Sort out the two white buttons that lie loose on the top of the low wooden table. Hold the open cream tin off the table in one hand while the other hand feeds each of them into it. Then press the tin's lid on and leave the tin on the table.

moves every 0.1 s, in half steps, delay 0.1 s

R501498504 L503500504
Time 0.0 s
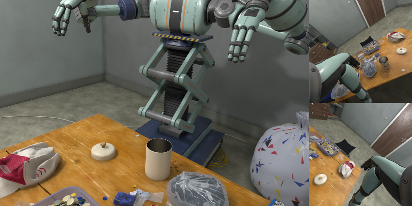C524 R432532465500600500447500415096t515488623i521606624m504606625r487607622e418521556 L564539430501600500554499584096t515512623i521394624m504394625r487393622e641531483

Lt500501499i500498499
R502498502 Lt500508497i500491496m500495498r500498499
Lt499515492i500485492m500486492r500491495
Lt501520487i500480486m500484489r500485490
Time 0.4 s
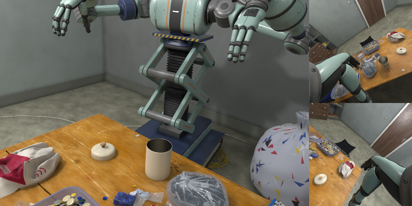C524 R432532465500600500447500415096t515488623i521606624m504606625r487607622e418521556 L564539430501600501554499584096t515517621i521391623m504391624r487392621e641531483

Lt501516487i500482486m500485489r500483488
Lt500510491i500489489m500491492r500489492
Lm500493494r500492494
Lt499501498r500495495
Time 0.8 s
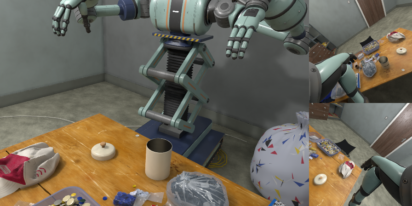C524 R432532465500600500447500415096t515488623i521606624m504606625r487607622e418521556 L564539430501600501554499584096t515536607i521371608m504372610r487373608e641531483

Lt500500499m500497498r500496496
Rm500498500
Ri498500500m500481499r500489501
Ri496500500m500456485r500458494
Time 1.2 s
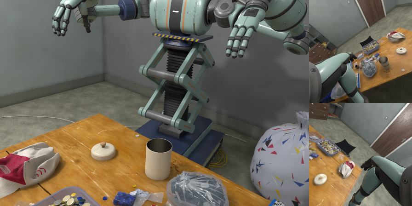C524 R432532465500600500447500415096t515488623i521606624m504604625r487606622e418521556 L564539430501600501554499584096t515536606i521370607m504370608r487369604e641531483

Ri495500500m502446462r502437467
Rm502460457r503451448
Ri498500500m502484470r502480459
Rr501497480
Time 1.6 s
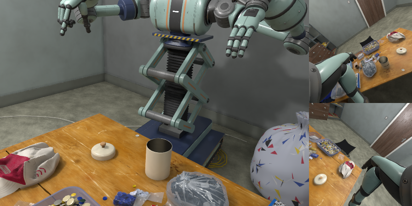C524 R432532465500600500447500415072t515488623i516604624m506544581r490540575e418521556 L564539430501600501554499584096t515536606i521370607m504370608r487369604e641531483

Rm500499494r500499493
Ri500499500m500500496r500500495 Li500501501m500501501
R512512502500498500500t500503501i500496501 L500510502499496506500t500497504i500505504m500504504r500504504
R529534502500496500500t500507501i500493501 L494526499500490512500t500493507i500508506m500508506r500507507
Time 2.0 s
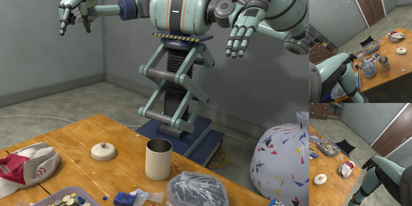C524 R433533465500600500447500415070t515488623i515603624m506544575r490540567e418522556 L563540430500600500553500585096t515536607i521372609m504371610r487370605e642531484

R547558501500492500500t500510501i500492501 L489542496501486520500t500490508i500510508m500510508r500510508
R561576501500490500500t500511500i500491500 L483554494500482528500t500489508i500510508m500511508r500511508
R569584502500488500500t500509499i500490496 L481564495500478530500t500492505i500511507m500511507r500511507e495562519
R569586502500488500500t500509494i500490491 L479564495500478530500t500494503i500505503m500505503r500505504
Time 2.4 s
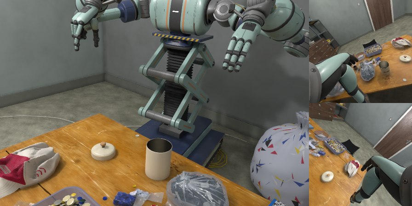C524 R445549464500600500454500411051t515502624i516590624m506544575r490540566e420532555 L558551428481598500540508591096t515523617i521385618m504384620r487383616e645538489

R569588502500488500500t500510488i500490487 L477566493501478532500t500496502i500505503m500505503r500505503
R569586502500488500500t500511484i500491487 L477564493501478532500t500495503
R567584502500488500500t501509488i501491492e525546492 L477564495500478530500t500498501
R567586502500490500500t501509493i501491496e527544492 L477566495500478530500t500489503i500511504m500506502r500501501
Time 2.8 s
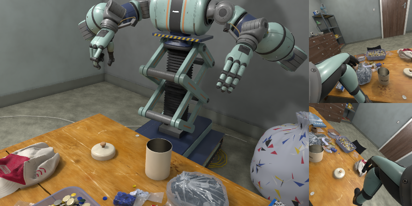C524 R458566464500600500461500408032t516514610i516578610m506544575r490540566e423540555 L553563426461592496524514596096t515518620i521389621m504389623r487388618e643551494

R567586502500490500500t501509498i501491499e531546491 L475564496500478530500t500502499i500501500m500500501
R567584502500488500500t500505500e533546493 L475564496500478530500t500501500m500499500
R569586502500488500500t500502500 L475566496500478530500t500504499i500495498
R567584500500488500500 L475566496500480530500m500499499
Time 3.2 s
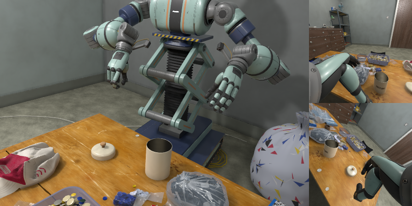C524 R474587464500600500470500405018t517523607i517568608m506544575r490540566e431552553 L546579424440579487501517599096t515517620i521391622m504390623r487388619e634573507

R565588500500488500500t500501500 L473566496500478530500i500499500
R559590501498488500500t500499500 L473564494500478530500
R549596503498490500500t500503499i500496499m500500499r500500499e535540501 L475562496500478530500
R535598503t500502500i500499500 L477552495500478530500
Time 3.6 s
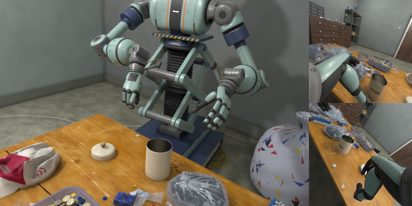C524 R486605464500600500477500403018t517523606i517568608m506544575r490540566e438560553 L540591423428566479484514598096t515517620i521390621m504389623r487388619e624585517

R521594503t500502500i500499500 L475548496500478530500
R510578502i500502500m500500501 L473548492500480528500
R502550502 L461558486500482526500
R500518502 L446568476500482526500
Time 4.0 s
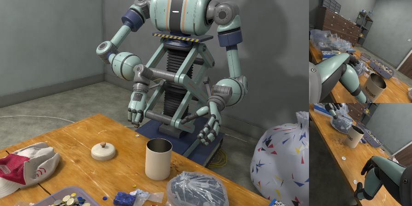C524 R490625464500600500478500402015t517526606i517568607m506544574r490540566e445569555 L532604419419547465464507593096t515517620i521390621m504389623r487388619e602598531

L442564474502482524500
L446550478501484520500
L466530487500488514500
L487512496
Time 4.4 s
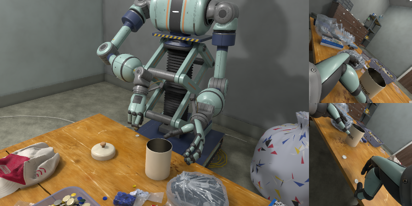C524 R490625464500600500478500402016t517526606i517568607m506544575r490540566e445569555 L521615414417535456454500589096t515517620i521390621m504389623r487388619e582600533

L500500500
hold
hold
hold
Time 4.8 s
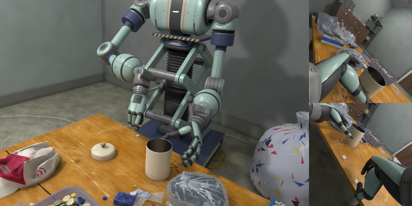C524 R490625464500600500478500402016t517526606i517568607m506544575r490540566e445569555 L521615414417534456453500588096t515517620i521390621m504389623r487388619e581600533

R502498502
R502496502 L504496501
hold
hold
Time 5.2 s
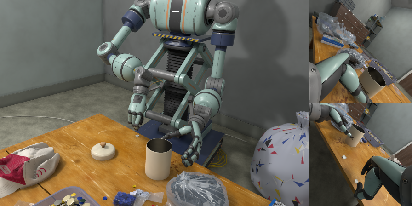C524 R490625464500600500478500402016t517526606i517568607m506544575r490540566e445569555 L521615414417534456453500588096t515517620i521390621m504389623r487388619e581600533

L498498502r500501500
L485504496t500497502i500503502m500503502r500505502
L470512488t500496503i500504503m500505503r500505502
L461516482t500495503i500506503m500505502r500504502
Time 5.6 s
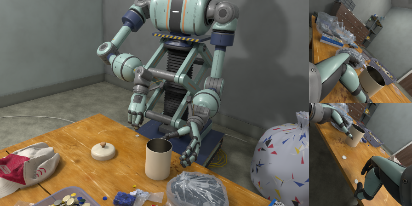C524 R490625464500600500478500402016t517526606i517568607m506544575r490540566e445569555 L519616413417534456453500588096t515516621i521391623m504391624r487391620e580600533

L456518478t500494502i500506502m500506501r500504501
L459516480t500495501i500505501m500505500r500506500
L467510485t500497501i500505501m500505500r500505500
L483504492i500506500m500505500r500505500e486490472
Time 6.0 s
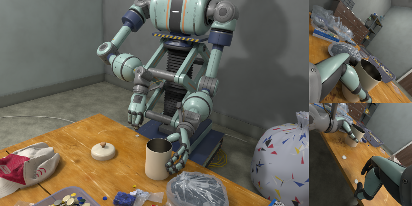C524 R490625464500600500478500402016t517526606i517568607m506544575r490540566e445569555 L510620409417534456453500588096t515509624i521399625m504398625r488398622e571598528

L496500499t500496501i500505500m500505500r500505500e499494478
Lt500494500i500504500m500505500r500505500e498494484
Lt500495500i500505500m500505500r500505500
L500496502500502500500t500496500i500505500m500505500r500505500
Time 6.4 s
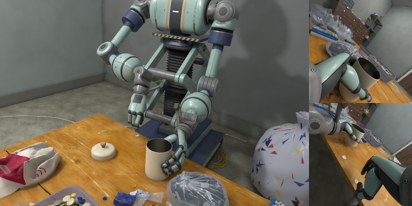C524 R490625464500600500478500402016t517526606i517568607m506544575r490540566e445569555 L508621408417534456453500588082t515503624i521406625m504405625r488405621e570597526

R503498504 Lt500495500i500501500m500505500r500505500
L502498502t500495500i500498500m500505500r500505500
R500498502 Lt500501500i501500500m500501500r500506500
Lt500490501i500507500m500503500r500502500
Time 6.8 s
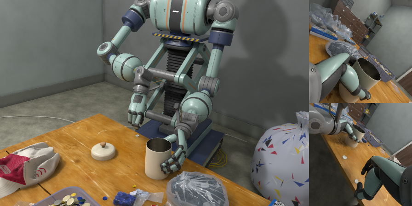C524 R490625464500600500478500402016t517526606i517568607m506544575r490540566e445569555 L508621408417534457454500589078t515501624i521407625m504409625r488409621e571597525

Lt501477501i500514501m500505500r500503500
Lt501468499i499517500m500508499r500505500
Lm500509499
Li500517499m500510499r500506500
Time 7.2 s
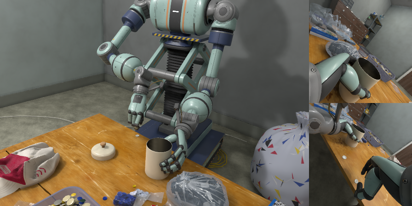C524 R490625464500600500478500402016t517526606i517568607m506544575r490540566e445569555 L508621408417534457454500589073t516498625i521411626m504409625r487409621e571597525

Lt500472498
hold
Lr501506500
L500496502
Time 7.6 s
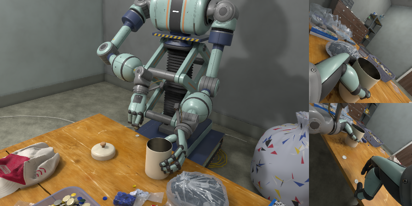C524 R490625464500600500478500402016t517526606i517568607m506544575r490540566e445569555 L508621408417534457454500589072t516498625i521411625m504410625r487410621e571597525

L500486502
L503470504
L508444511
L515428522500502500500
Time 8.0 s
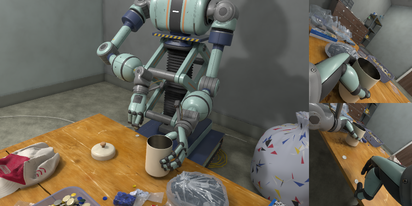C524 R490625464500600500478500402016t517526606i517568607m506544575r490540566e445569555 L509617408417534457454500589072t516498624i521412625m504410625r488410621e571597526

L530442538498514500500e576506493
L543472554498528500500e636500480
L553494571500534500500e662484478
L556498579502534502500t499471498
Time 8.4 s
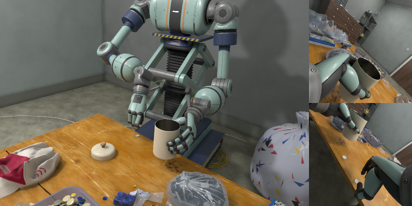C524 R490625464500600500478500402016t517526606i517568607m506544575r490540566e445569555 L517607420411535471469501595072t516498624i521412625m504410625r488410621e597598527

L551500573502530502500
L539500557500524500500
L523500531500514500500
hold
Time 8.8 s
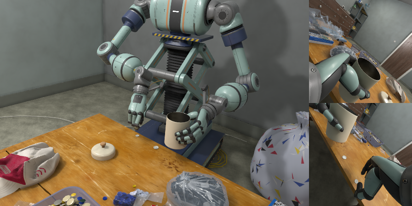C524 R490625464500600500478500402016t517526606i517568607m506544575r490540566e445569555 L525607433407535487486500599072t515498624i521412625m504410625r488410621e620590526

hold
L500498502
R500502502
R495520497500498500500
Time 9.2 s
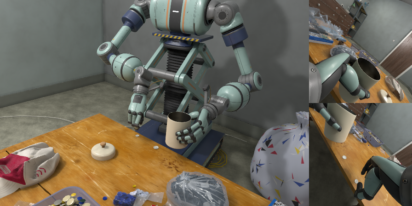C524 R490625464500600500478500402016t517526606i517568607m506544575r490540566e445569555 L524607433407534487486500599072t515498624i521412625m504410625r488410621e621590525

R491540491
R493542493
R495536497
R498526498e511502492
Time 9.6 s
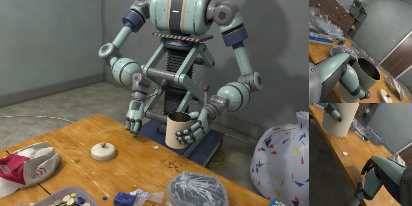C524 R488634462500600500479500402016t517526606i517568607m506544575r490540566e447571556 L524607433407534487486500599072t515498624i521412625m504410625r488410621e621590525

R500520500
R500510502
Rt501500501
R501508504i499501502 Lt501471498
hold
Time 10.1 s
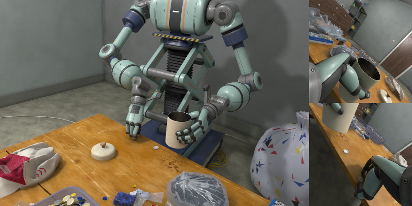C524 R488636462500600499479499402015t516526606i517567607m506544575r490540566e448571555 L524607433407534487486500599072t515498624i521412625m504410625r488410621e621590525

hold
R501506506
R503502508i499502502
hold
hold
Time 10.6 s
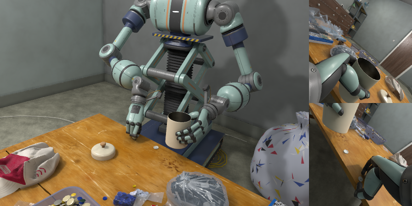C524 R488636462500600499479499402015t517526606i517568607m506544575r490540566e447571555 L524607433407534487486500599072t515498624i521412625m504410625r488410621e621590525

hold
Rt500504500i500497501
Rt500505500i500495501
hold
Ri500495500
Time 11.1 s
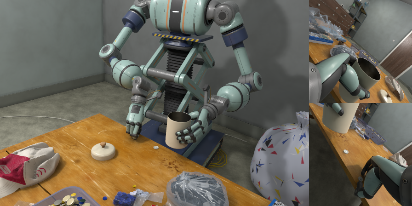C524 R488636462500600499479499402009t517530607i518565608m506544575r490540566e448571555 L524607433407534487486500599072t515498624i521412625m504410625r488410621e621590525

Ri500495500
Rt500501500
Rt500502500i500496501
Rt500503500i500496501
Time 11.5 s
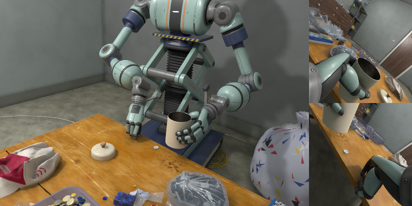C524 R488636462500600499479499402005t517532606i518561607m506544575r490540566e448571555 L524607433407534487486500599072t515498624i521412625m504410625r488410621e621590525

Rt500504500i500496500 Lt502471499i499515500r500507500
Rt500499500i500499500
Rt501502498i501497498m500500498r500500499
Rt501503498m500500497r500500497
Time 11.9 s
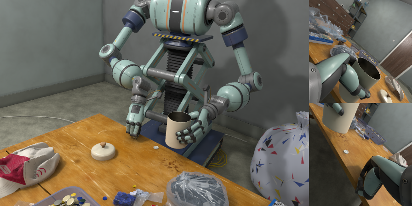C524 R488636462500600499479499402004t517532606i518559607m506544574r490540565e448571555 L524607433407534487486500599072t516498624i521411626m504410625r487410621e621590525

Ri501497499m500500497
Rm500500497r500500497
Ri500496499m500500497r500500497
Rm500500497 Lt499472498i500516499
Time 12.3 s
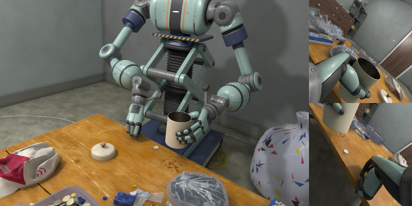C524 R488636462500600499479499402004t518533606i519560607m506544570r490540562e448571555 L524607433407534487486500599072t516498624i521411626m504410625r487410621e621590525

Rm500500497r500501497
R501498504
R501490504m500500497r500501498
R500478502
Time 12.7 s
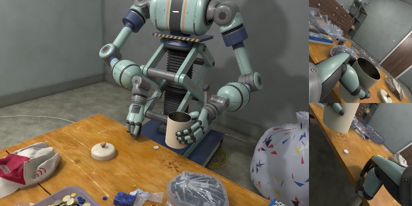C524 R488635463500600500479500402004t518533606i518559607m506544566r490541558e447571556 L524607433407534487486500599072t515498624i521412625m504410625r487410621e621590525

R500466500
R504446499502500498500m500501499r500501499
R509418495501500494500t500502499i501498499m500501501r500501500
R520400485500500490500m500500502r500500502e492462471
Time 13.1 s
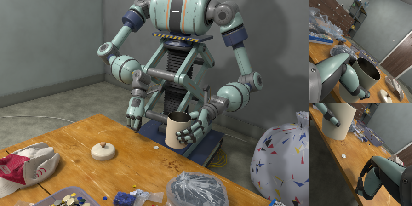C524 R489626462501600500479501402004t518533606i518559608m506544565r490542557e446569555 L524607433407534487486500599072t515498624i521412625m504410625r487410621e621590525

R531398475502500486500e502458461
R539400466503500481500m500500502e514460456
R545402463503500479500
R549410460503500479500
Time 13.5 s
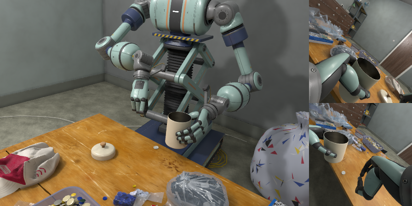C524 R496604456513599502479504402004t518533606i519559608m506544567r490542559e445561548 L524607433407534487486500599072t515498624i521412625m504410625r487410621e621590525

R556420455503500477500
R565440448503500477500e551456446
R576462438503500477500e556438441
R576482440501500480500e562438442
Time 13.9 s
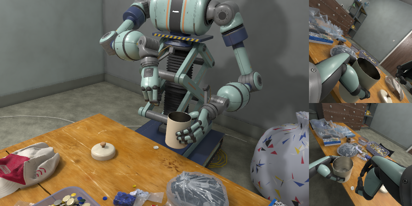C524 R510589445530595504481510402004t518533606i519559608m506544568r490542560e453553538 L524607433407534487486500599072t515498624i521412625m504410625r487410621e621590525

R571494445501500482500e568450453
R553512460500502488500i500497499e562466467 Lt499471499
R535528475t500503499i500496499e552482480
R517528489498500498500m500500499e536494486
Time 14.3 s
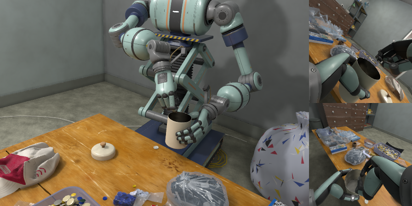C524 R525591433540591506482514403004t518533606i519559608m506544568r490542560e467541527 L524607433407534487486500599072t515498624i521412625m504410625r487410621e621590525

Rm500500498r500500499
R501502504t500502499i500497499m500500499
R501498504r500500501
Rm500499501
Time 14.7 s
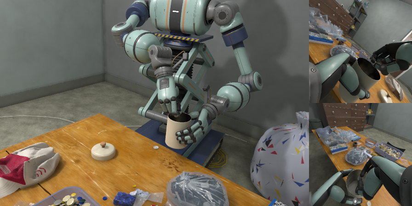C524 R525593433541591505482514403004t518533607i518559608m506544566r490542559e468540527 L524607433407534487486500599072t515498624i521412625m504410625r487410621e621590525

Rt500501499i500499499m500500501r500500501
Rt500500501i500500499m500501500r500500499
Rt500499500i500501500m500501499
hold
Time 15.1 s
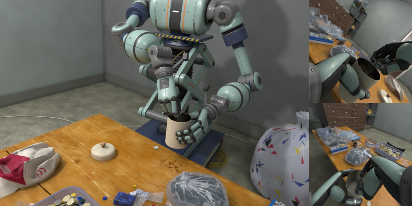C524 R525593433541591505482514403005t518533607i518559608m506545567r490542559e468540527 L524607433407534487486500599072t514498624i521412625m504410625r487410621e621590525

Rt500497499i500504500m500500502r500499501
Rt500494500i499507500r500499504
Rt499491501i499509499m500499505r500499505
Rt499494501m500499505r500499505
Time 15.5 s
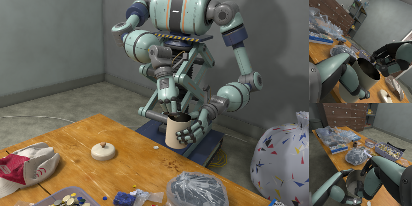C524 R525593433541591505482514403012t518528606i518565608m506545568r490541562e468541527 L524607433407534487486500599072t514498624i521412625m504410625r487410621e621590525

Rt500498500m500499505
hold
R499484504e505490495
R493460507e491472493
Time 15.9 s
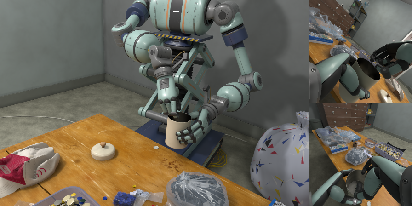C524 R525593433541591505482514403017t517524607i517569607m506543574r490540566e468541527 L524607433407534487486500599072t514498624i521412625m504410625r487410621e621590525

R471460521498500502500e460474504
R437484540494502503500e425498523
R421520550492502503500e417532541
R426548547493502505500e434548546
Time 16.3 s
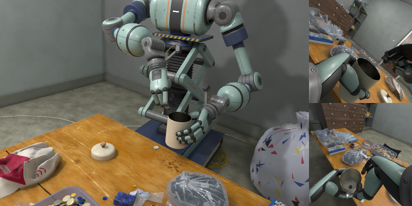C524 R516588438539592502481510402017t517525607i517569607m506543574r490540566e457536529 L524607433407534487486500599072t514498624i521412625m504410625r487410621e621590525

R447574538493502505500
R473592522493500505500
R490602512493500505500
R495608509493502505500
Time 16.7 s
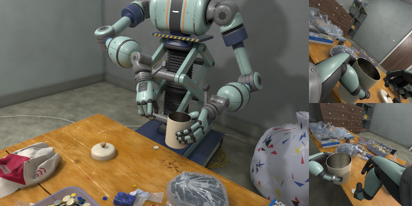C524 R506605444536593496480504402017t517525607i517569607m506543574r490540566e446547538 L524607433407534487486500599072t514498624i521412625m504410625r487410621e621590525

R495596509495502505500e532546509
R497578509496500503500e531532503
R497548505
R499522504
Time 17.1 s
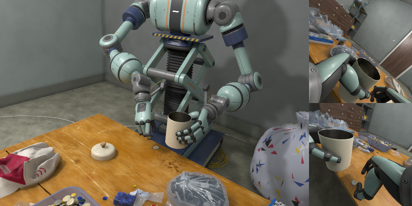C524 R505625445534594493479500402017t517525607i517569607m506543574r490540566e451557541 L524607433407534487486500599072t514498624i521412625m504410625r487410621e621590525

hold
hold
R503496504
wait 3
R503496506
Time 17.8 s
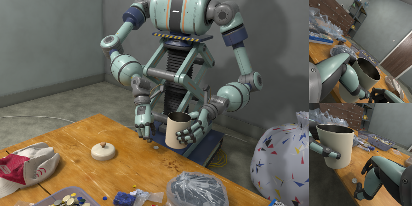C524 R505626444534594493479500402017t517525607i517569607m506543574r490540566e452558542 L524607433407534487486500599072t514498624i521412625m504410625r487410621e621590525

hold
R501498504 Lt501471499i500515500
hold
R503502504
R512516496
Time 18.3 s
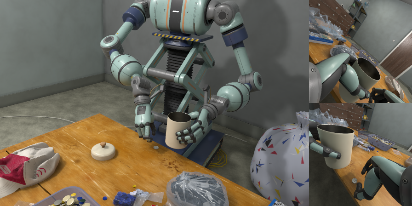C524 R505626445534594493479500402017t517525607i517569607m506543574r490540566e452559542 L524607433407534487486500599072t515498624i521412625m504410625r487410621e621590525

R521532491
R521534491
R514530496
R506524501
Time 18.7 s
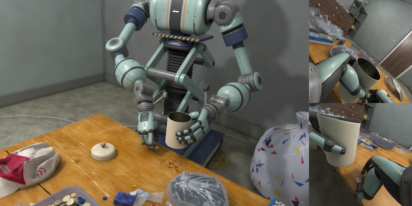C524 R508633442534594493479500402017t517525607i517569607m506543574r490540566e458561540 L524607433407534487486500599072t515498624i521412625m504410625r487410621e621590525

R503518504
R503510506
hold
Rt499500500
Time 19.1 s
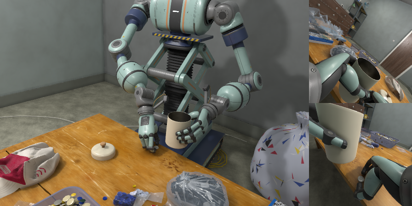C524 R509636442534594493479500402017t518525606i517569607m506543574r490540566e462562540 L524607433407534487486500599072t515498624i521412625m504410625r487410621e621590525

hold
Rt500501501i500499501
Rt500504501i500496501
hold
Rt500504500i501495500
Ri501495500
Ri500495500
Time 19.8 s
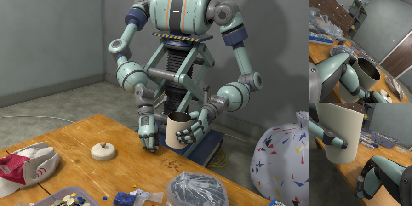C524 R509636442534594493479500402011t518528606i518564607m506543574r490540566e462562540 L524607433407534487486500599072t515498624i521412625m504410625r487410621e621590525

Rt499502500i500495500
Rt499503501i500496501
Rt499502500i500500501
Ri501499499m500500499
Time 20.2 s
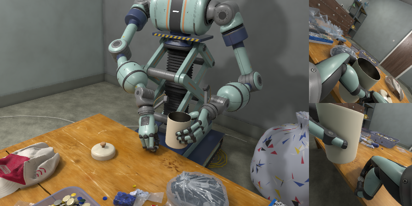C524 R509635442534594492479500402008t518529606i518560608m506543574r490540566e462562540 L524607433407534487486500599072t515498624i521412625m504410625r487410621e621590525

Rt500503499i501497498m500500497r500500497
Rt500502499
Rt500503499i500495498m500500497r500500497
Rm500500497r500500497
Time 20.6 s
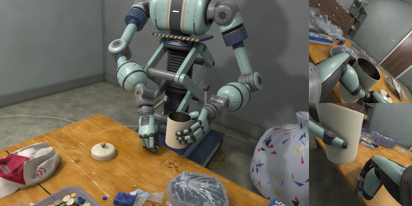C524 R509636442534594493479500402007t518531606i519561608m506543572r490540563e462562540 L524607433407534487486500599072t515498624i521412625m504410625r487410621e621590525

hold
Rm500500497r500500497
R499496506
R499488506m500500497r500501498
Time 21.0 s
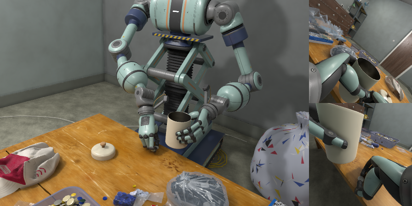C524 R509635442534594492479500402007t519531606i518561608m506543568r490540560e462562540 L524607433407534487486500599072t515498624i521412625m504410625r487410621e621590525

R501478504t499502499m500501498
R503464504t499501499i501497499m500501499r500502500
R505438503m500500501r500501501e480472489
R502412502502500500500m500500502e471458484
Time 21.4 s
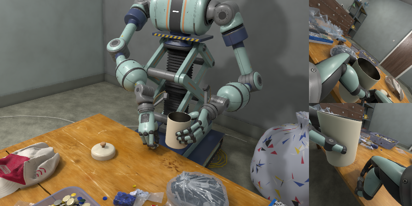C524 R508631442534594493479500402007t518531607i518561608m506544565r490541558e459561540 L524607433407534487486500599072t515498624i521412625m504410625r487410621e621590525

R504396499506500497500r500500501e475452481
R506392499508498497500e483450480
R508394499510498497500e489448481
R514396496509498495500e499448478
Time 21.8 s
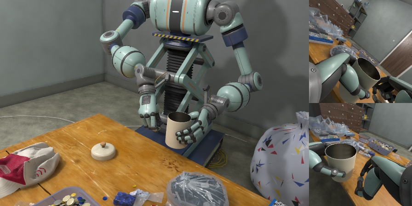C524 R509611441535594496479503402007t518531607i519561608m506544567r490542559e452551537 L524607433407534487486500599072t515498624i521412625m504410625r487410621e621590525

R530404487509498495500e524452468
R547420479509498495500e545450461
R563456472507498495500e566454458
R565490472506498497500
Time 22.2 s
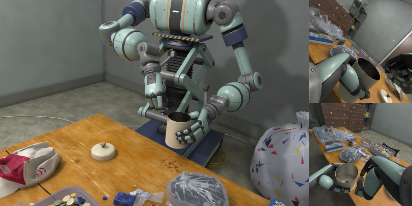C524 R515591438539592503481511402007t518531607i519561608m506544567r490542560e454539531 L524607433407534487486500599072t515498624i521412625m504410625r487410621e621590525

R549516478
R529530490
R510522500
R503506504
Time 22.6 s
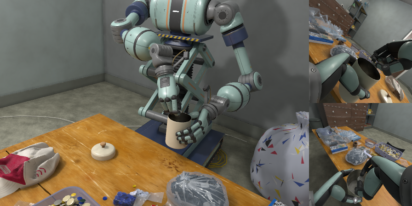C524 R526594433540591506482514403007t518531607i519561608m506544567r490542560e468538526 L524607433407534487486500599072t515498624i521412625m504410625r487410621e621589525

hold
hold
Rt500501499r500500501
Ri500499500r500500501
Rt500499500i500501500r500500499
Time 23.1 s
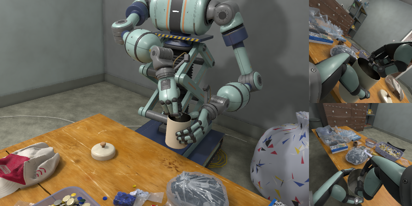C524 R526594433540591505482514403007t518531607i518561608m506544567r490542560e468538526 L524607433407534487486500599072t515498624i521412625m504410625r487410621e621589525

Rr500500499
Rt500498500i500501500
Rt500497500i500504500m500500502r500499502
Rt499494501i499507500m500499504r500499504
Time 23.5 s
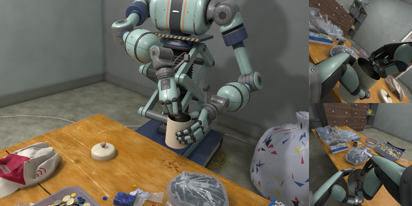C524 R526594433540591505482514403009t518529607i518562608m506544567r490542559e468538526 L524607433407534487486500599072t515498624i521412625m504410625r487410621e621589525

Rt499495500i498507499m500499505r500499505
Rm500500504
Rr500500503
Rm500500502
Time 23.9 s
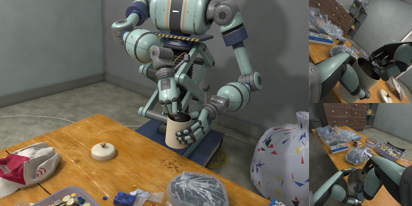C524 R526594433540591505482514403019t517524607i517570607m506544573r490540565e468538526 L524607433407534487486500599072t515498624i521412625m504410625r487410621e621589525

hold
R501494504
R499474504
R491454505 L498498502
R462458506499500508500 L478500503
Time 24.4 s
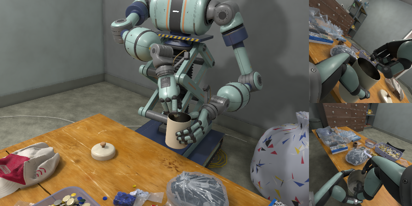C524 R525589433540592505482513403018t517524607i517570607m506543574r490541566e466536526 L524607433407534487486500599072t515498624i521412625m504410625r487410621e621590525

R430474508498500516500e466478503 L454502505
R410486507499500518500e457482510 L428506505
R406496508499500518500e461492512 L412510505
R406502506497500521500e467498511 L408516506
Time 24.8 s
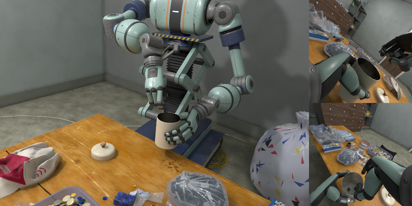C524 R507586434528596504480510402018t517524607i517570607m506543574r490541566e455531528 L510609433407534487486500599072t515498624i521412625m504410625r487410621e606595526

R407508502497500521500e475498510 L418528506
R408516496499500520500e485498508 L450542505
R410520491497500521500 L482548503
R411524489497500521500 L500540502498500500500
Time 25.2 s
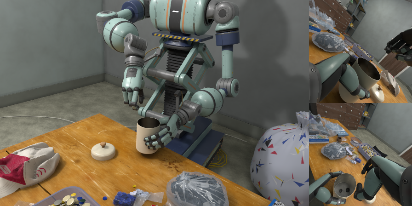C524 R489589433515599502479505402018t517524607i517570607m506543574r490541566e450529530 L498616434407534487486500599072t515498624i521412625m504410625r487410621e595598526

R415524488499500518500 L502522502
R428522491498500516500 L502508502
R448516494498500512500
R474508500
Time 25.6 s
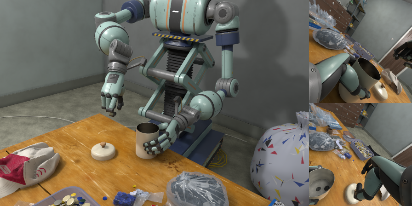C524 R471594429502600501479501402018t517524607i517570607m506543574r490541566e448531532 L498620434407534487486501599072t516498624i521412625m504410625r487410621e594598526

R492500503
hold
hold
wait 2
Rt500500501i500501503
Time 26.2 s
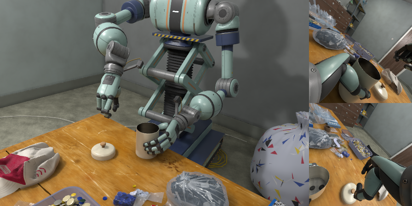C524 R468595429500600500479500402018t517524607i517570607m506543574r490541566e448531532 L498620434407534487486501599072t516498624i521412625m504410625r488410621e594598526

Rt501495508i499508511m499501511r500498505
Rt501482516i501521517m498512532r499501525
Rt501472515i503528513m498542546r498527550 Lt498471498
Rt498472507i504521505m499554537r498555548
Rt499483501i504509500m500543516r499562526
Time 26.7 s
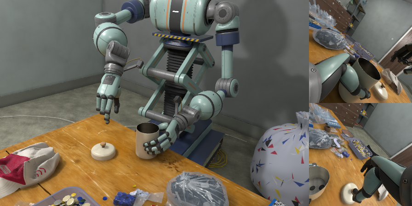C524 R469595429500600500479500402054t518506623i517593625m504557609r489543596e448531532 L498620434407534487486501599072t516498624i521412625m504410625r488410621e594598526

Rt498493499i502505499m500526502r500534505
Rt499497499i501504499r500516498
Rr500507499
hold
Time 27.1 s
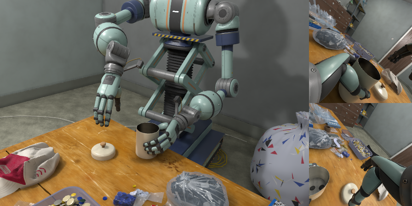C524 R469595429500600500479500402096t516489623i521606624m504605625r488603622e448531532 L498620434407534487486501599072t515498624i521412625m504410625r488410621e594598526

R501500504t499507502i500498501m500498500r500498499 L502504502t499480500i500511500m500506500r500505500
R499504504t499511501i500495501m500494500r500493500 Lt500494500i500503500m500502500r500501500
R499508504t500513501i500492501m500491500r500491500 Lt500501500i500499500m500499500r500499500
R495514505t500512500i500491500m500490500r500490500
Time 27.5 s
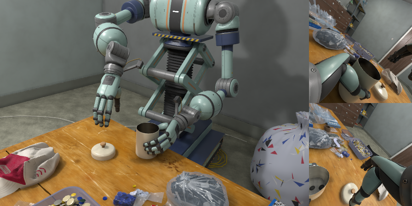C524 R468596429500600500479500402090t515497624i521601625m504602625r488601622e448532532 L498620434407534487486501599074t516500624i522411625m504410625r488410621e594598526

R491522505t500511500i500490500m500490500r500490500 Lt499500500i500499500m500499500r500499500
R489528508t500511500i500490500m500490500r500489500 Lm500499500r500499500
R487532508t500506500i500490500m500489500r500489500 L504500501t499502500i499497500m500496500r500497500
R487534506t500505500i500490500m500489500r500489500 L513496504t499506500i499492500m500493500r500492500
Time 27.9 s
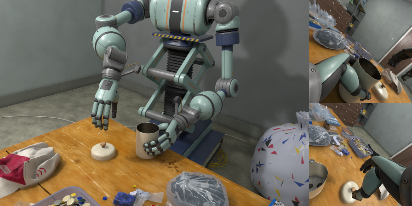C524 R466600429500600500479501402066t515509624i521590625m504590625r488589622e448534532 L498621434407534487486501599077t516501624i522410625m504408625r488408621e594598526

R487534506t500503500i500495500m500495500r499496500 L523490505t499510499i499492501m500490500r500491500
R489532508t500503500i500495500m500495500r499496500 L529488506t500509499i500492500m500490500r500489500
R487530508t500498500i500499500m500499500r500498500 L529486506t500508497i500490497m500490498r500491499
R489528508t500503500i500497500m500498500 L529488506t500504499m500493499r500493499
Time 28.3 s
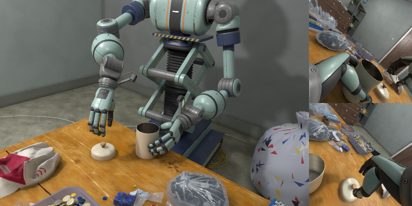C524 R463608429500600500479501402052t515514624i521581625m504581625r487580622e450539533 L502620435407534487486500599096t515511623i521399626m504398625r488398621e598597527

R493520507t500501500m500498500 L531486505t500501499
R497514507t500502500i500499500m500499500 L543482506m500499500
R497508507t500506500i500496500m500497500 L556478510
Rt500501500i500499500m500499500 L566474510
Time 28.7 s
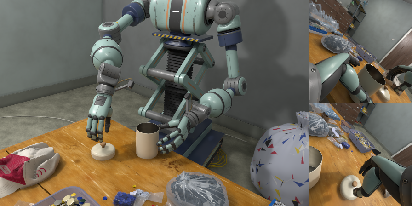C524 R461615429500600501479501402048t515515624i521578625m504578625r488578622e452542533 L511616436407534487486500599096t515514622i521396625m504391624r487391620e609595529

L571472512
L572472511
L568476510
L552480508
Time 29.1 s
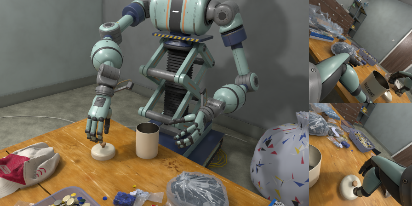C524 R460615429500600500479500402046t515517624i521577625m504577625r488578622e452542533 L525611438407534487486500599096t515515622i521396625m504391624r487391620e621591530

L535484507
L519492503
hold
hold
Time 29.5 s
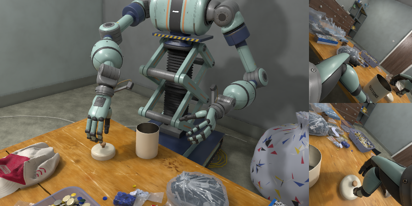C524 R460615429500600500479500402046t515516624i521577625m504577625r488578622e452542533 L533608439407534487486500599096t515515622i521396625m504391624r487391620e629586531

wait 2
L500498502
hold
R501498506 L500500502
hold
R503496508 L500498502
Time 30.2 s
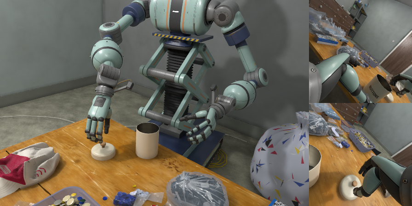C524 R460615429500600500479500402046t515516624i521577625m504577625r488578622e453542533 L533608439407534487486500599096t515515622i521396625m504391624r487391620e629587531

hold
Rr500499500
R503506510t500504500i500496500m500496500r500496500
R506522511t500505500i500495500m500495500r500495500
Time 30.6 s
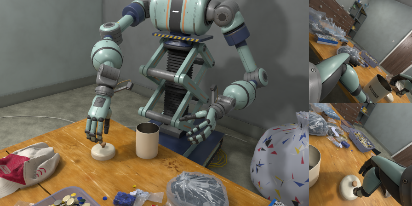C524 R460615429500600500479500402046t515516624i521577625m504577625r488577622e453542533 L533608439407534487486500599096t515515622i521396625m504391624r487391620e629587531

R506532511i500495500m500495500r500495500
R503532510t500504500i500495500m500495500r500494500
R501520510t500504500i500495500m500495500r500494500
R504506512t500504500i500495500m500495500r500494500
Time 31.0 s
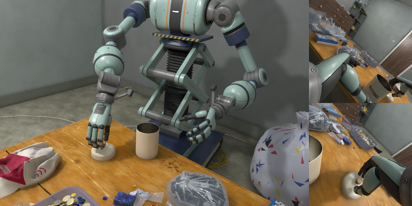C524 R461623429500600500479501402033t515522624i521570625m504570625r488570622e457546532 L533608439407534487486500599096t515515622i521396625m504391624r487391620e629587531

Rt500504500i500495500m500495500r500494500
Rt500505500i500495500m500495500r500494500
Rt500505500i500495500m500495500r500494500
Rt500505500i500494500m500495500r500494500
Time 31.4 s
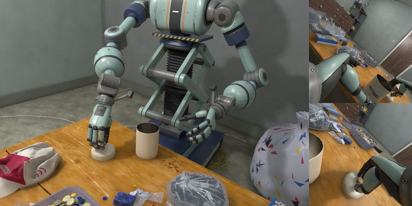C524 R461623429500600500479500402020t515528625i521563626m504563625r488561622e458547532 L533608439407534487486500599096t515515622i521396625m504391624r487391620e629587531

Rt500505500i500494500m500495500r500494500
Rt500503500i500498500m500495500r500494500
Rt500500499m500494500r500494500
Rt500507498i500495498m500499499r500497499
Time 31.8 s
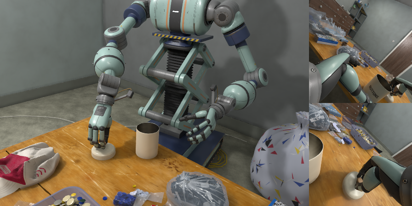C524 R460623429500600500479500402015t515530625i521560626m504558626r488555622e458547532 L533608439407534487486500599096t515515622i521395625m504391624r487391620e629587531

Rt501514496i500491497m500498498
Rt501516496
Rt501514496m500497498
R503488510m500496498
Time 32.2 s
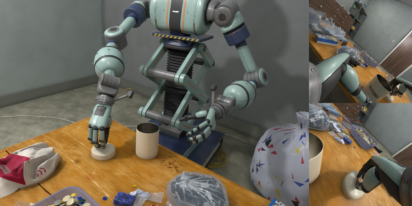C524 R460623429500600500479500402013t515532624i521559626m504559625r488553621e458547532 L533608439407534487486500599096t515515622i521395624m504391624r487391620e629587531

R503480510i499491497
R503462510498500502500e493484495
R501442508t501513496e481472497
R503422506t501514496e479466495
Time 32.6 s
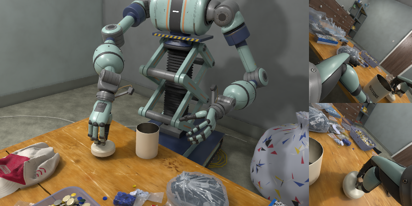C524 R461616429499600500479499402012t515532624i521559625m504558625r488553621e453542533 L533608439407534487486500599096t515515622i521395624m504391624r487391620e629586531

R503408506i499490497e477462497
R515404506e485460494
R533408507t501515496e495462493
R558432510e512474488
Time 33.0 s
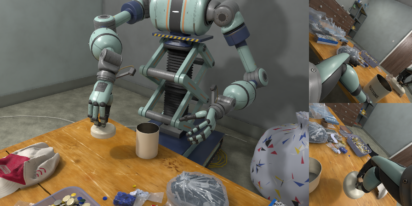C524 R463599430499600499479499402012t515532624i521559626m504558625r488553621e446534533 L533608439407534487486500599096t515515622i521395624m504391624r487391620e629587531

R579458512t502515495m501495498e528488482
R593482514t502516495i500489496e539502480
R597496514
R595500514m500495498e552524480
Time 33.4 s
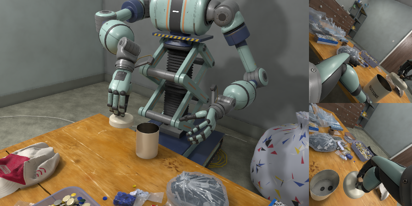C524 R480592432499600500479500402012t515532624i521559626m504558625r488553621e448529531 L533608439407534487486500599096t515515622i521395624m504391624r487391620e629586531

R591500515t502517494e552530484
R572504511e548522485 L500498502
R546510507e537514488
R523512507
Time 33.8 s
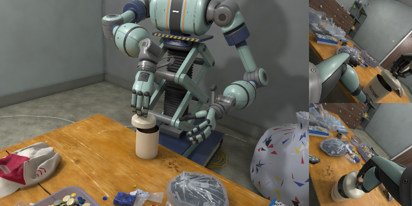C524 R498593434499600500479500402012t515532624i521559626m504558625r488553621e458533528 L533608439407534487486500599096t515515622i521395624m504391624r487391620e629587531

hold
hold
R503500504
R505510503
R507520503
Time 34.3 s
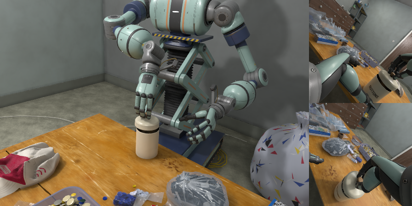C524 R499594434499600500479500402012t515532624i521559626m504558625r488553621e458534528 L533608439407534487486500599096t515515622i521395624m504391624r487391620e629587531

R505526503
R503528506
R501528504
R501528504
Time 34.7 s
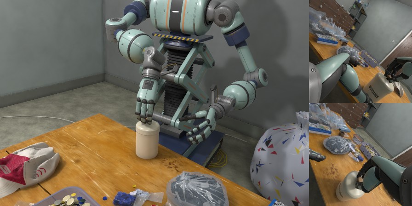C524 R500600434500600500479500402012t515532624i521559626m504558625r488553621e460537528 L533608439407534487486500599096t515515622i521395624m504391624r487391620e629587531

R501534506
R501542506
R499544508 L500502498502500500500
R499544508
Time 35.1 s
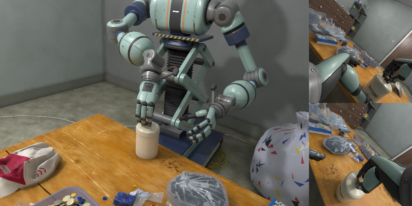C524 R500601433500600498479498402011t515532624i521558625m504558625r488553621e461538528 L533608439407534487486501599096t515515622i521395624m504391624r487391620e629587531

hold
hold
R501534506t501509498i500495499m500498499
R501524506t501500500i500499500m500499500
R501512504t500499500i500501500m500501500r500501500
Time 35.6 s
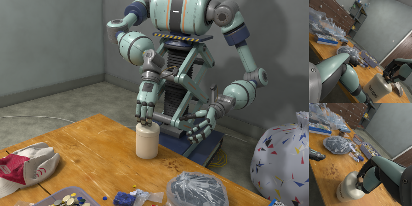C524 R500601433500600499479499402011t515532624i521558625m504557625r488553621e461538528 L533608439407534487486500599096t515515622i521395624m504391624r487391620e629587531

R501502504
Rt500499500i500502500m500502500r500502500
R501500504i500502500m500502500r500502500
Rt500496500i500507500m500506500r500506500
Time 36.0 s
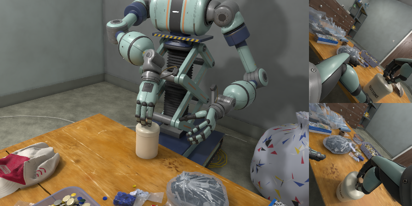C524 R500601433500600500479500402015t515529624i521559625m504559625r488554621e461538528 L533608439407534487486500599096t515515622i521394624m504391624r487391620e629587531

Rt500491500i500513500m500510500r500509500
Rt501486500i500518500m500513500r500513500
R501500504t501490501i499519501m500512501r500516501
Rt500497501i499515501m500510501
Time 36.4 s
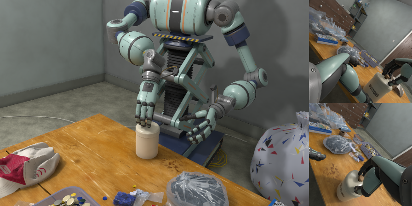C524 R500601433500600500479500402042t515517624i521577625m504571624r488569621e461538528 L533608439407534487486500599096t515515622i521394624m504391624r487391620e629587531

Ri500504500m500508501r500507500
Rt500502500i500495500
R501496504t500498499i501496500m500508501r500504500
R501474504t500494500i500501501m500511502r500506500
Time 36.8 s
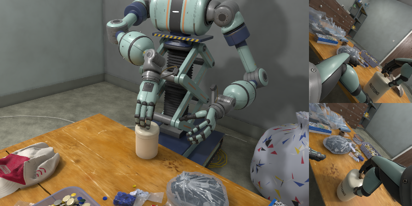C524 R500601433499600500479499402046t515518624i521578625m504579625r488577622e461538528 L533608439407534487486500599096t515515622i521394624m504391624r487391620e629587531

R500444502t500491500i500507500m500510500r500509500
R500414502i500506500m500504500
R501402504t500496500m500499500
R503414504
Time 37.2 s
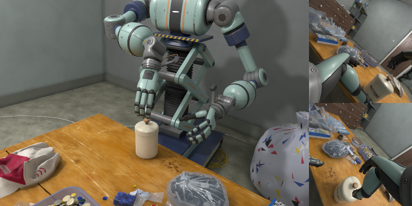C524 R500587433499600500479499402062t515510624i521585625m504587625r488585622e459533527 L533608439407534487486500599096t515515622i521394624m504391624r487391620e629587531

R502436502500500500500
R500466502
hold
hold
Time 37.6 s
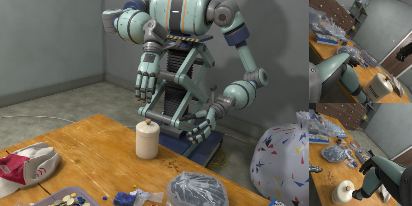C524 R500576433499600500479500402062t515509624i521585625m504585626r488585622e457527527 L533608439407534487486500599096t515515622i521394624m504391624r487391620e629587531

hold
hold
hold
R503500506
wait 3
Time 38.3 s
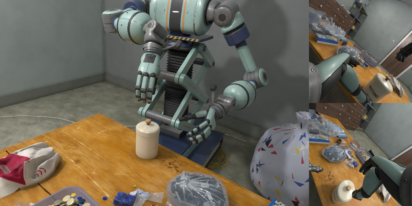C524 R500577434500600500479500402062t515509624i521585625m504585626r488585622e457527527 L533608439407534487486500599096t515515622i521394624m504391624r487391620e629587531

hold
hold
hold
hold
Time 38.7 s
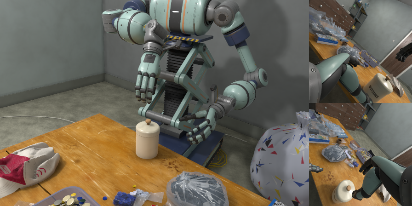C524 R500577434499600500479500402062t515509624i521585625m504585626r488585622e457527527 L533608439407534487486500599096t515515622i521393624m504391624r487391620e629587531

hold
hold
hold
hold
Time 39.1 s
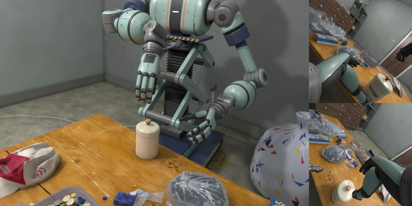C524 R500577434499600500479500402062t515509624i521585625m504585626r488585622e457527527 L533608439407534487486500599096t515515622i521393624m504391624r487391620e629587531

done
